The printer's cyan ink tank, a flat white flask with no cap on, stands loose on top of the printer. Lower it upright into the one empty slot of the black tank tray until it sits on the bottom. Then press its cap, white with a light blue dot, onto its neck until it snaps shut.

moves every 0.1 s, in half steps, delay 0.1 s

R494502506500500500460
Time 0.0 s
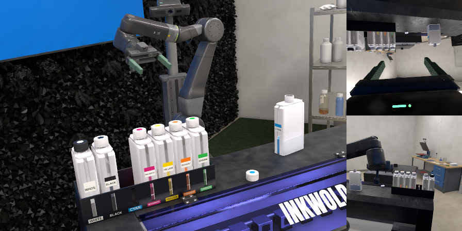C517 R480545571553542426581502559110e530522656

R499506499500496503460
R508506497500490508460
R527510493496482518462
R547512490493470530500
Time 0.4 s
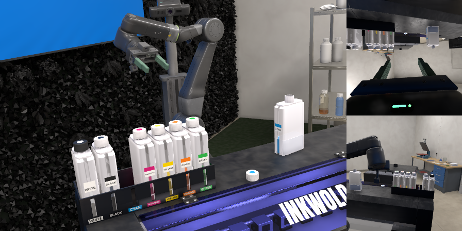C517 R482546570554544428578506562065e530522657

R559516485490462538500
R565516483486456543500
R566516484483452543500
R565514483483452540500
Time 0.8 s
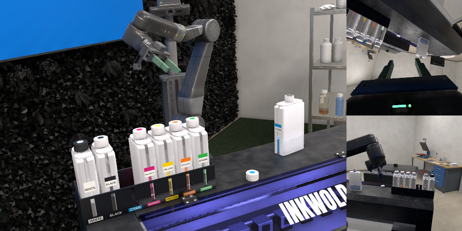C517 R495548567559553439555529578059e527523667

R565514483482452538500
R562514483479450538500
R561514484478450537500
R561514481478450537500
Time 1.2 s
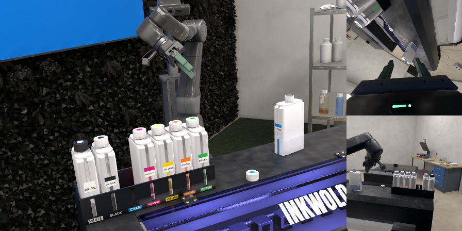C517 R513551562562564454506554584059e515524676

R561514481478448534500
R561512481476448533500
R558512481475448531500
R556512483475448531500
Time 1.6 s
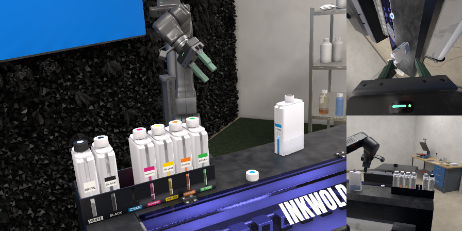C517 R529553558559573465460564566059e501522675

R558512481475446528500
R558512481473446527500
R555512481473446527500
R555510481473446524500
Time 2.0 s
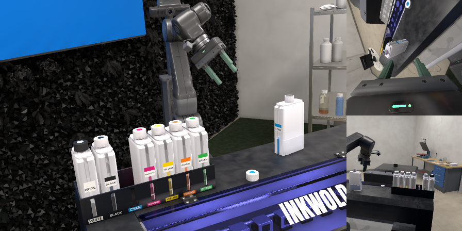C517 R543556553554580473426560529059e493520667

R555510481473446524500
R554512480473446524500
R554510480472444523500
R554510480470444521500
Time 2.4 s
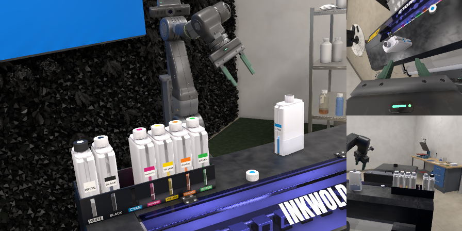C517 R556558549549584478413546483059e492518656

R552508481470446519500
R552508481470446519500
R552508481472446520500
R552508481470446519500
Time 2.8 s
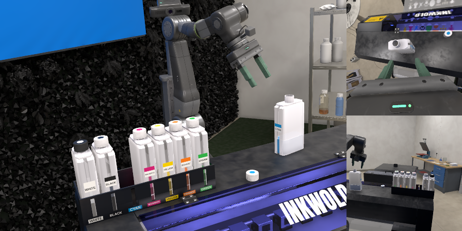C517 R569560545545587478424524440059e496517646

R545508483473452516500
R535506487479460513500
R524504490484472507500
R514502494490482504500
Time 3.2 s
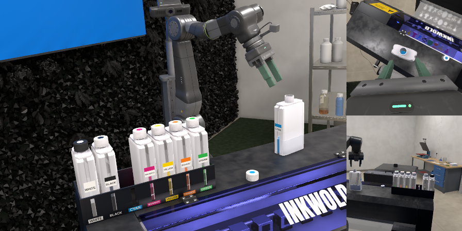C517 R578561541542588477445505417059e501517639

R504500499496490501500
hold
R496502501
hold
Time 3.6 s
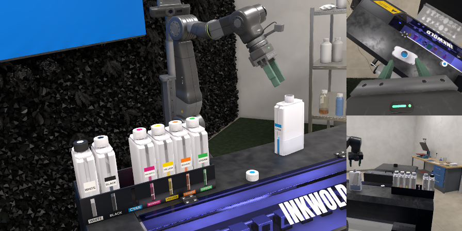C517 R581561540543587477453500412059e502517638

hold
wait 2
R492500503
R490500504
hold
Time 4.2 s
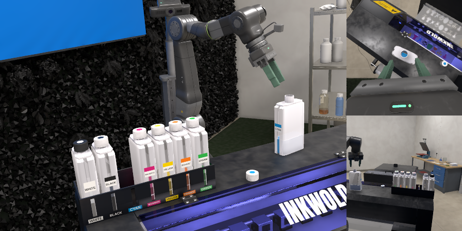C517 R580562540543587477452500412059e502517638

hold
hold
R503510497499500501493
R508522494
R518536490
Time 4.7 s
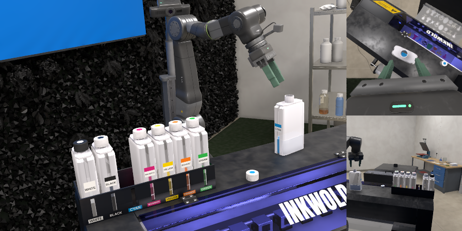C517 R581562540542587477452500412059e502517638

R524544487
R523542489
R515532490
R508522494
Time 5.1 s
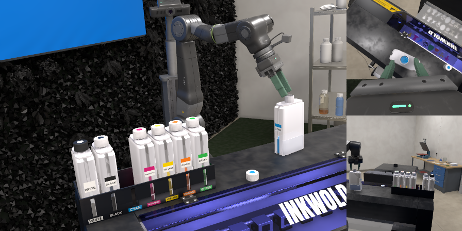C517 R586571537542588477452500412052e506517634

R506516497
R501508499
hold
hold
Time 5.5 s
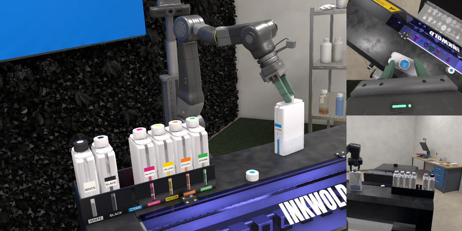C517 R588574536542588477452499412052e508517632

R494500503500500497460
R494500503500500497460
R496500501500500500460
hold
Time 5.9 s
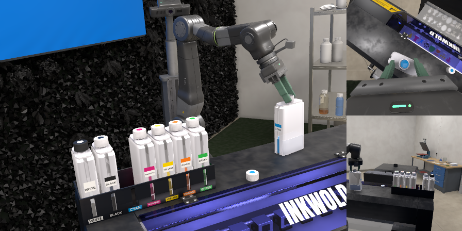C517 R588574536543587477452500412052e507517632

R497500503500500500460
R494500503500500500472
hold
hold
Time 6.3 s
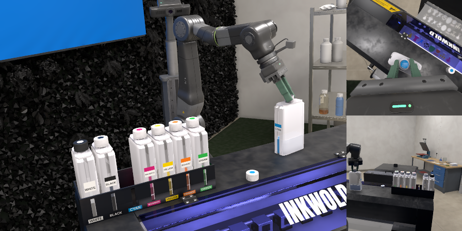C517 R588574536543587477452500412028e508517632

hold
hold
hold
R497490503
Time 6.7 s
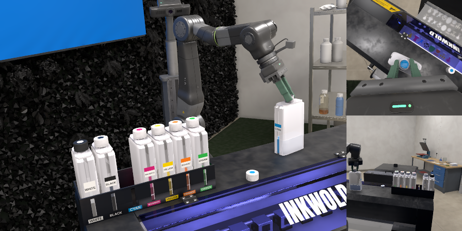C517 R588574536543587477452500412028e508517632

R496478501500502500500
R493458501499504499500
R484442502499508499500
R466438500499516499500
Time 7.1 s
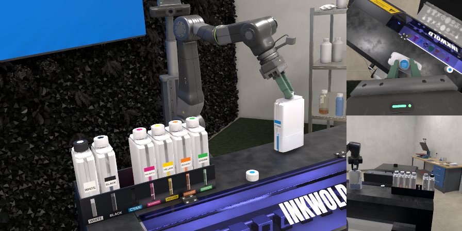C517 R588570536542588476451500413028e507517632

R445444496499524499500
R421454492499530499500
R404464489500534500500
R392478489500536500500
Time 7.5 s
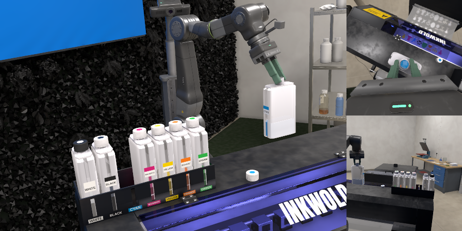C517 R578558534538587469437500422028e503517637

R387486489499538499500
R384492490499538499500
R383496488500536500500
R384498487500536500500
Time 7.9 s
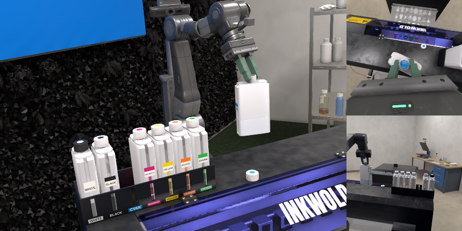C517 R554554532528587459418500443028e497517645

R383496485500538500500
R381498484500538500500
R382498482500538500500
R382498482500538500500
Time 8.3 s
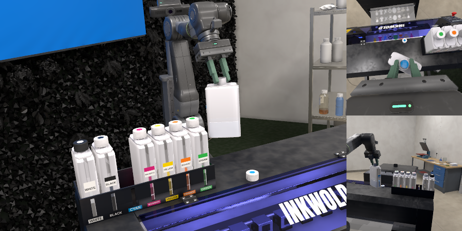C517 R530554528516587454406500467028e497517649

R382496482500538500500
R382498480500536500500
R382498477500536500500
R382500477500538500500
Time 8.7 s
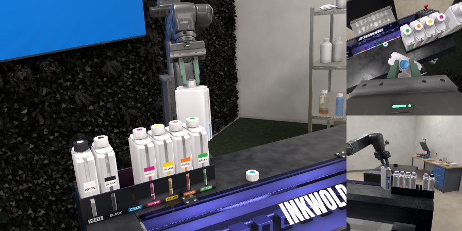C517 R506553523503587451400500495028e499517648

R384498475500538500500
R384498475500538500500
R384498473501538501500
R385500471501536501500
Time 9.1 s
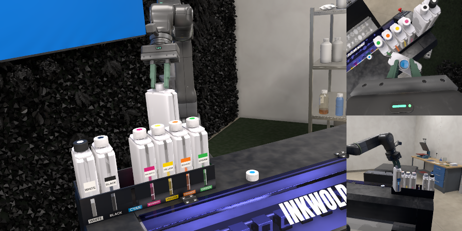C517 R485552519491587452402501519028e500517639

R387500470500536500500
R389500467500536500500
R399500463500534500500
R419500460499526501500
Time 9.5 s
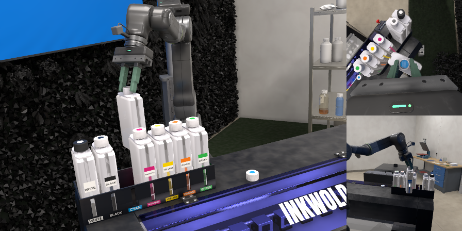C517 R458551511476587458413500549028e497518625

R443500461499518501500
R469500469
R489502477
R496500490
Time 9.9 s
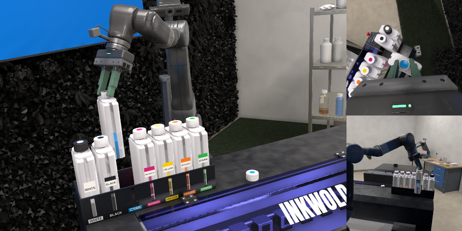C517 R446551502470587461421500561028e493521612

hold
hold
hold
hold
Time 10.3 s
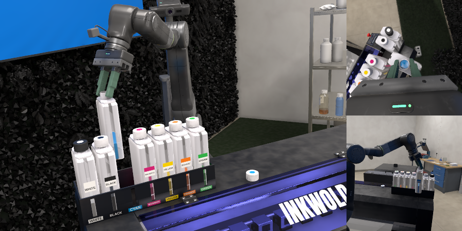C517 R446551500470587461421500561028e493521610

hold
hold
R496504501
hold
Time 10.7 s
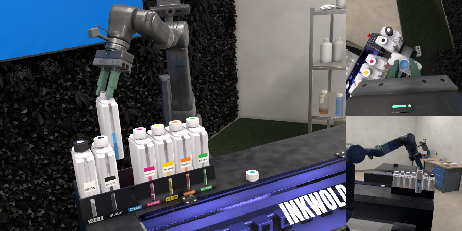C517 R446551500470587461421500561028e493521610

hold
hold
R501500493
R507500482
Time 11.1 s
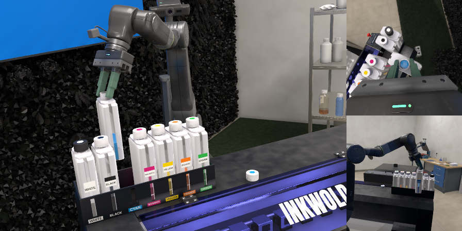C517 R446551500470587461421500561028e493521610

R512502467
R517502455
R521500439
R526500425
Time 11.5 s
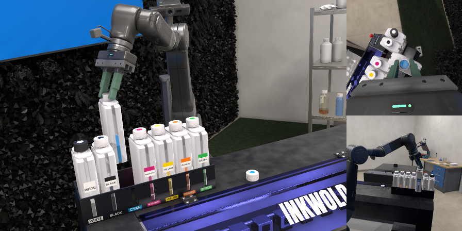C517 R449551493470587461421499561028e493523604

R526504425
R525506432
R517508449
R511514463
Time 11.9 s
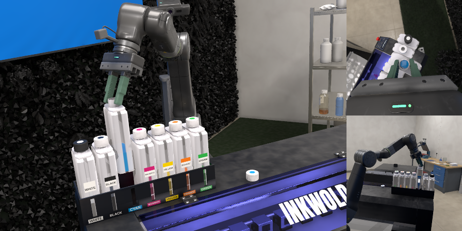C517 R456551477470587462421499561028e493531587

R504520482
R500524494
R499524501
R497526503
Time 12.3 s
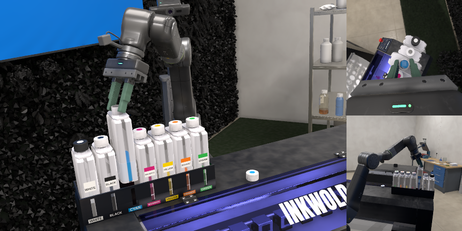C517 R458555471470587461421500561028e494534582

R496536501
R496544501
R496550504
R496552504
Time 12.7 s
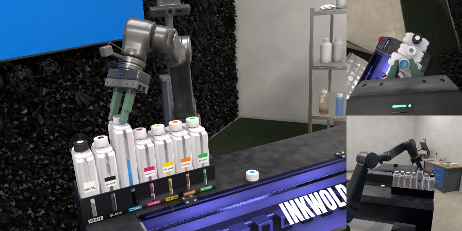C517 R458562471470587461421500561028e494532584

R496544504
R497532503
R497522503
R497514503
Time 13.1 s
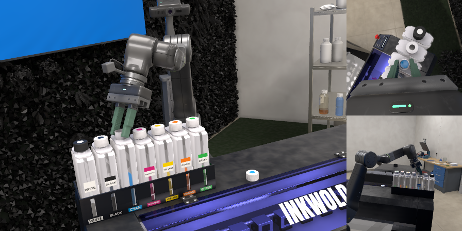C517 R458572471470587461421500561028e495531586

R496508504
hold
hold
R496502501
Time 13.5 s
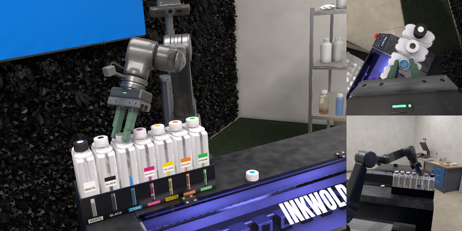C517 R458573471470587461421500561028e495531586

hold
R496504501500502500510
R497502503500502500508
hold
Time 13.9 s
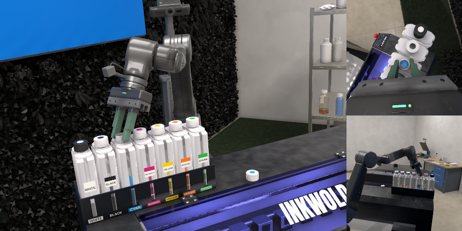C517 R458573471470587461421500561028e495531586

hold
R494504503
hold
hold
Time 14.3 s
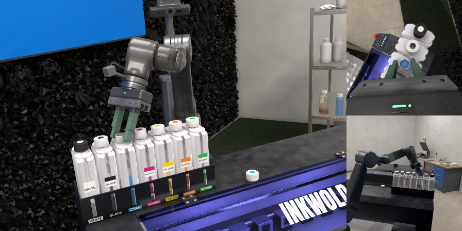C517 R458574471469587462421499561036e495531586

hold
hold
hold
R500490506
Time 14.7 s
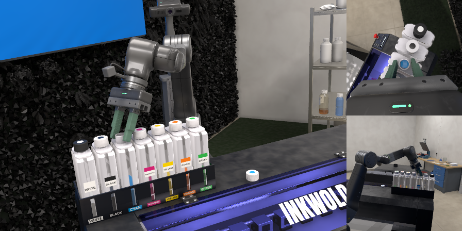C517 R458574471469587462421499561036e495531586

R504478510499498499500
R513462518499496499500
R524452524500494500523
R551454525500486500500
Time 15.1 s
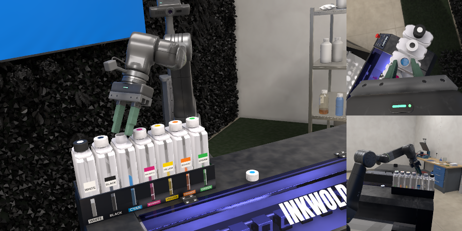C517 R460569472470587461420500560036e495530588

R578466526500478500500
R594476525500474500500
R599484525500474500500
R599488522499474499500
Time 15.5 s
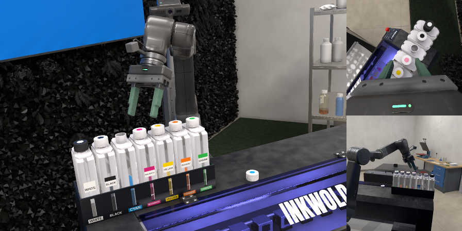C517 R476560478476587457413500548059e500526597

R599488522500474497500
R599490522501474499500
R598494521500476500500
R592500521500476500500
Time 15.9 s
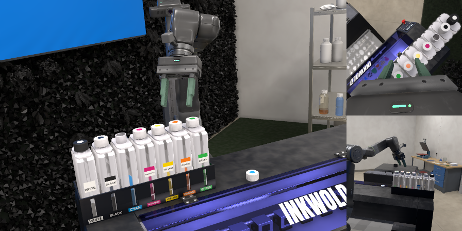C517 R496557482484587453406500533059e505523605

R585506522499476499500
R578518521500478497500
R574528519501480499500
R569540515500480500500
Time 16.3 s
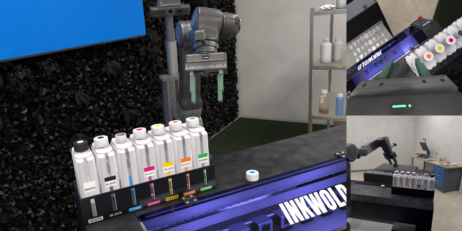C517 R519558487493587451401500514059e508521611

R565552514499478499500
R557564514499478499500
R548572514500478500500
R540580511500478500500
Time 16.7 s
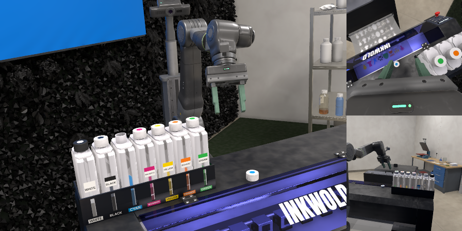C517 R534569490501586450400500498059e510520614

R533588510501476499500
R524592507500476497500
R518592504499476499500
R511582506500480500500
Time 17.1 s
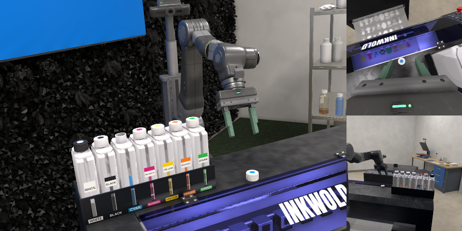C517 R542588492510586451402500481059e511520613

R506566506500484500500
R501544504500488500500
R500526503
R497512503500498500500
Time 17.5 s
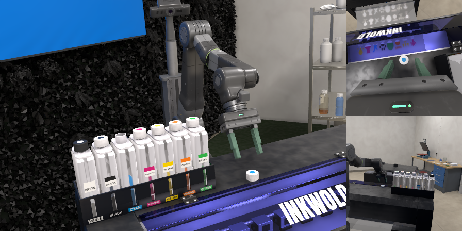C517 R545602492516586452405500468059e512522610

hold
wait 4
R496500501
hold
hold
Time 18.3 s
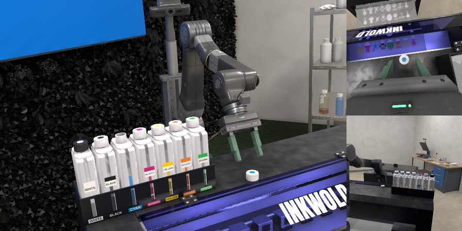C517 R545604493516586452405499468059e513522610

R493510507500500497497
R492520511
R496534501
R503544489
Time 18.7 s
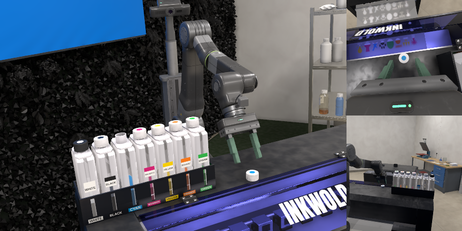C517 R545606494517586452405500468059e512522610

R504544482
R503532483
R501520487
R499514493
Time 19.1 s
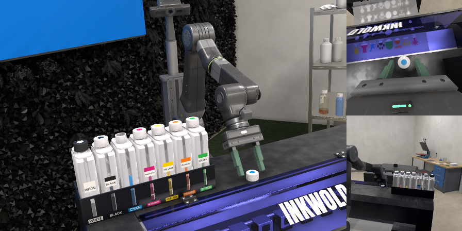C517 R546615490517586452405500468056e515524604

R497508497
R497504500
hold
R496500501500498500460
R496500501500498500460
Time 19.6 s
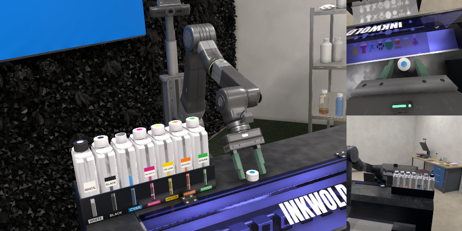C517 R547616489517586452405500468056e516525602

R496500501500500500460
hold
hold
R497502503500500500460
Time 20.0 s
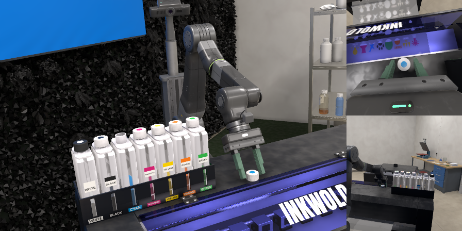C517 R547616489517586452406500467050e516525602

hold
hold
R496502501
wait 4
R496488501
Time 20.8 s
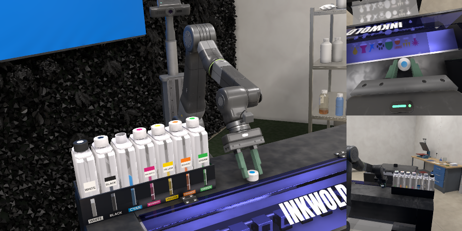C517 R547616489517586452405500467034e516525602

R496470501
R490442501
R483418500
R476402499500498500500
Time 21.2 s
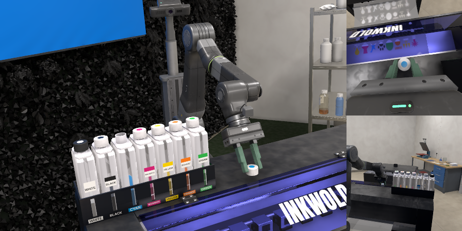C517 R547612489516586452405500467034e514524605

R469396497
R465396496500498500500
R460398495
R456404493
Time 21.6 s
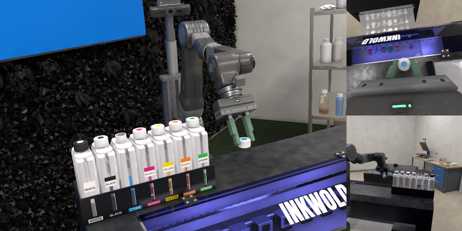C517 R541587488517586452406500466034e511521610

R449412492500498500500
R439424491
R429434489
R418448486
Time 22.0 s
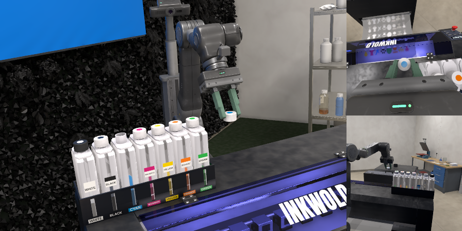C517 R530567486517586453406500465034e508521610

R408460485500498500500
R399472482
R392482481
R388492480
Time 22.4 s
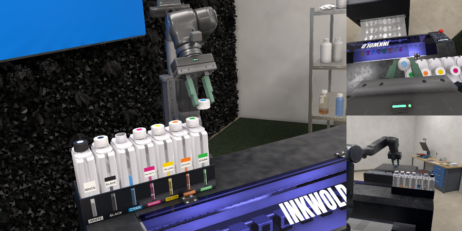C517 R512557482518586453407500464034e503523605

R387500481500498500500
R387506481
R390508481
R390508481
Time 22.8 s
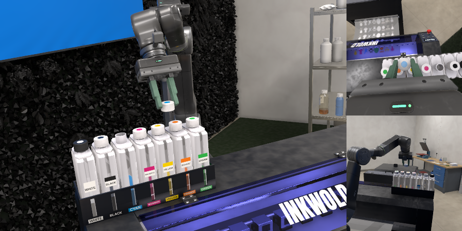C517 R488556477519586453407500463034e496526596

R394508482
R409514486499498499500
R429520489
R450524493
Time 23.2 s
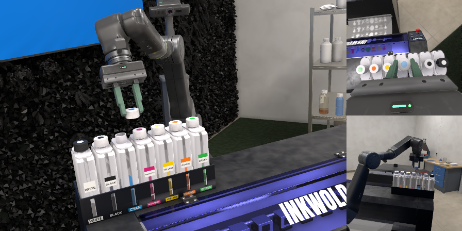C517 R468557472519586453407500463034e486532586

R469530497
R486528500
R494522503
hold
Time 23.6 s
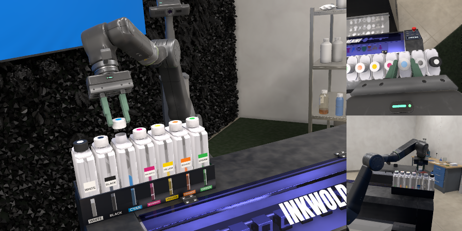C517 R460563470520586453407500462034e483534584

hold
hold
R496504501
hold
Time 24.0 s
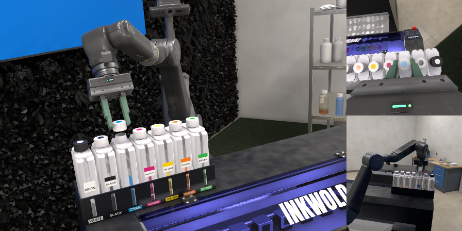C517 R460564470519586453407500462034e483534584

hold
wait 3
R499504504
hold
hold
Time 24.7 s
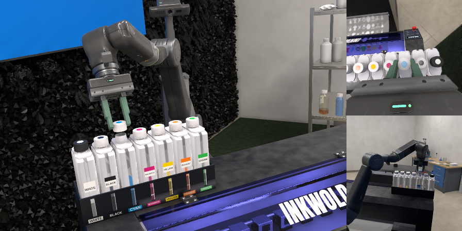C517 R460565470519586453407500462034e483534584

hold
R494504503
R494508503
R494512503
R494512503
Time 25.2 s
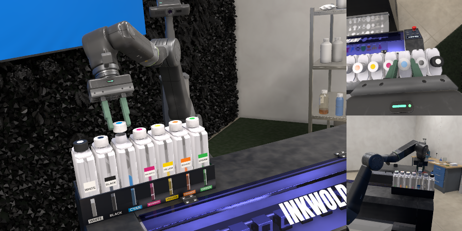C517 R460565470519586453407500462034e483534584

R496512504
R497514503
R497514503
R496514501
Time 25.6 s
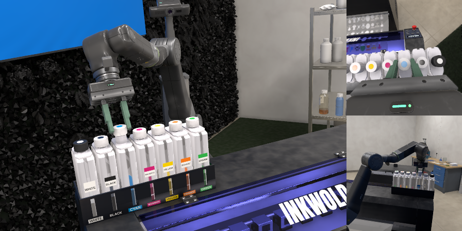C517 R460568471519586453407500462034e483533585

R496514501
R496514501
R497512503
R496512504
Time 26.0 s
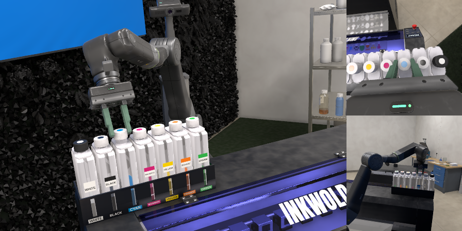C517 R460570470519586453407500462034e483533585

R496514504
R496514501
R496514501
R497516500
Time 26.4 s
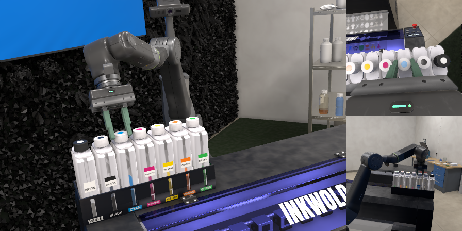C517 R460572471519586453407500462034e483533586

R497522500
R497526500
R499502501500500500500
R496502501503500500500
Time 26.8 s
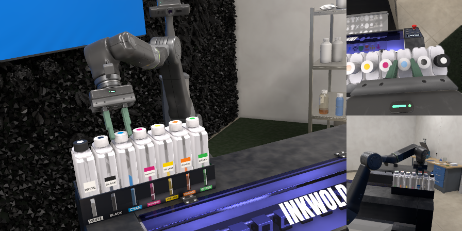C517 R460572471519585451407499463034e484532586

hold
hold
hold
hold
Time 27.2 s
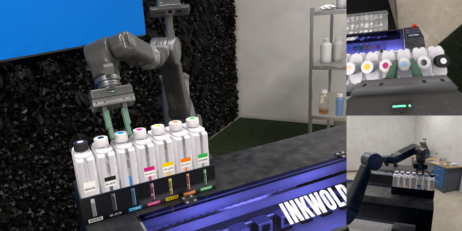C517 R460572470519586452407500463034e484533586

hold
R496506501
R496512501
R496516501
R496520501
R497526500
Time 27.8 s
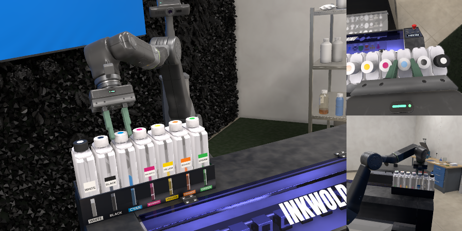C517 R460572471519586452407499463034e484532586

R497530500
R497534500
R496538499506500500500
R497542500
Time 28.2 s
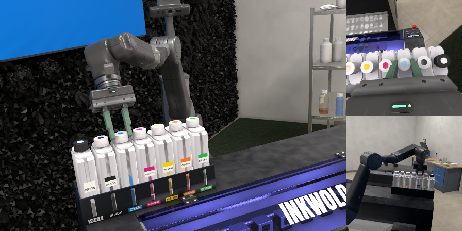C517 R460572470519585451407499463034e484532586

R497548500
R496502501503500500500
R496502501
R497502503
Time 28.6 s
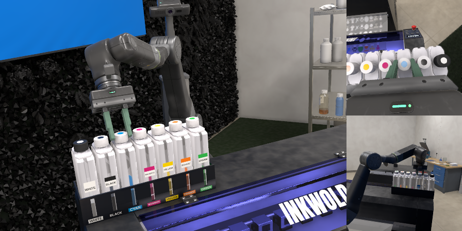C517 R460572470519585450407499463034e484532586

hold
hold
hold
R496502504504498499510
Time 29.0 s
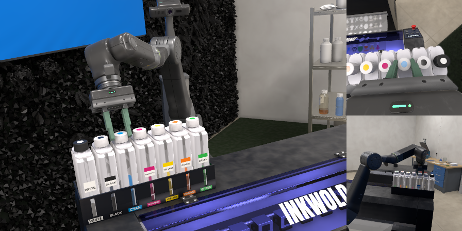C517 R460572470518585451407499463034e484532587

R496502504504498499507
hold
R496504504503500500500
hold
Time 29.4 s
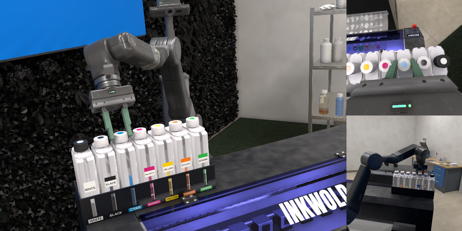C517 R460572470519586452407500462044e484533586

hold
R497500503
R494490506
R493476510
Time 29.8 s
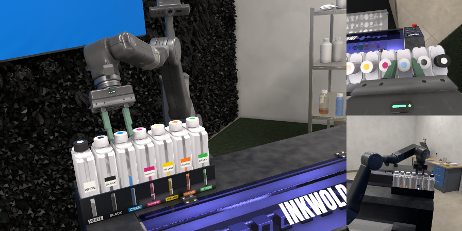C517 R460572470519586453407500462041e484533586

R489458520
R483446534500500500529
R475446551
R472452560
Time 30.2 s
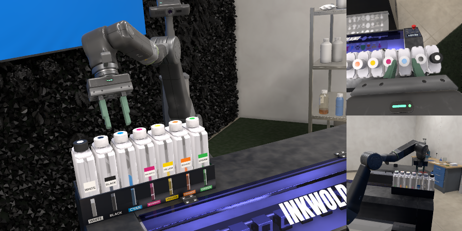C517 R458563474519586453407500462041e483532588

R475464554
R479476544
R485488530
R487494518
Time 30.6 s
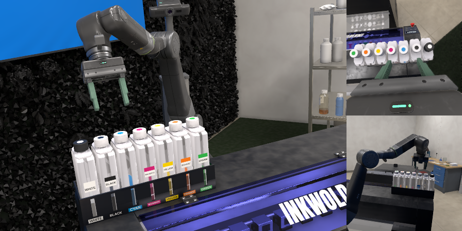C517 R453554485519586453407500462070e483528595

hold
hold
R497502503
R497502503
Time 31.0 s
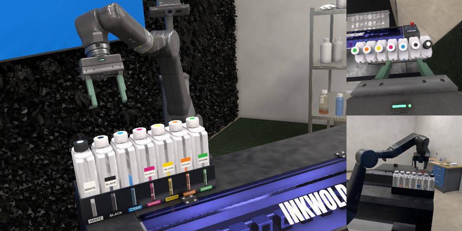C517 R452553487519586453407500462070e482527596

hold
hold
hold
hold
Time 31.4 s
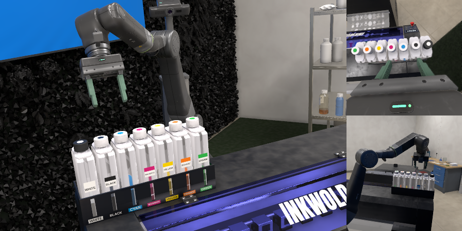C517 R452553487519586453407500462070e482527596

hold
hold
hold
hold
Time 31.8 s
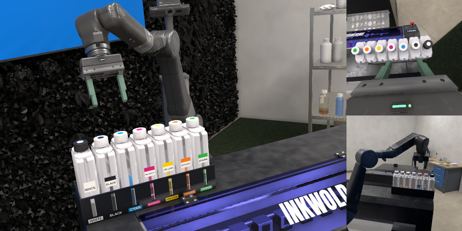C517 R452553487519586453407500462070e482527596

done
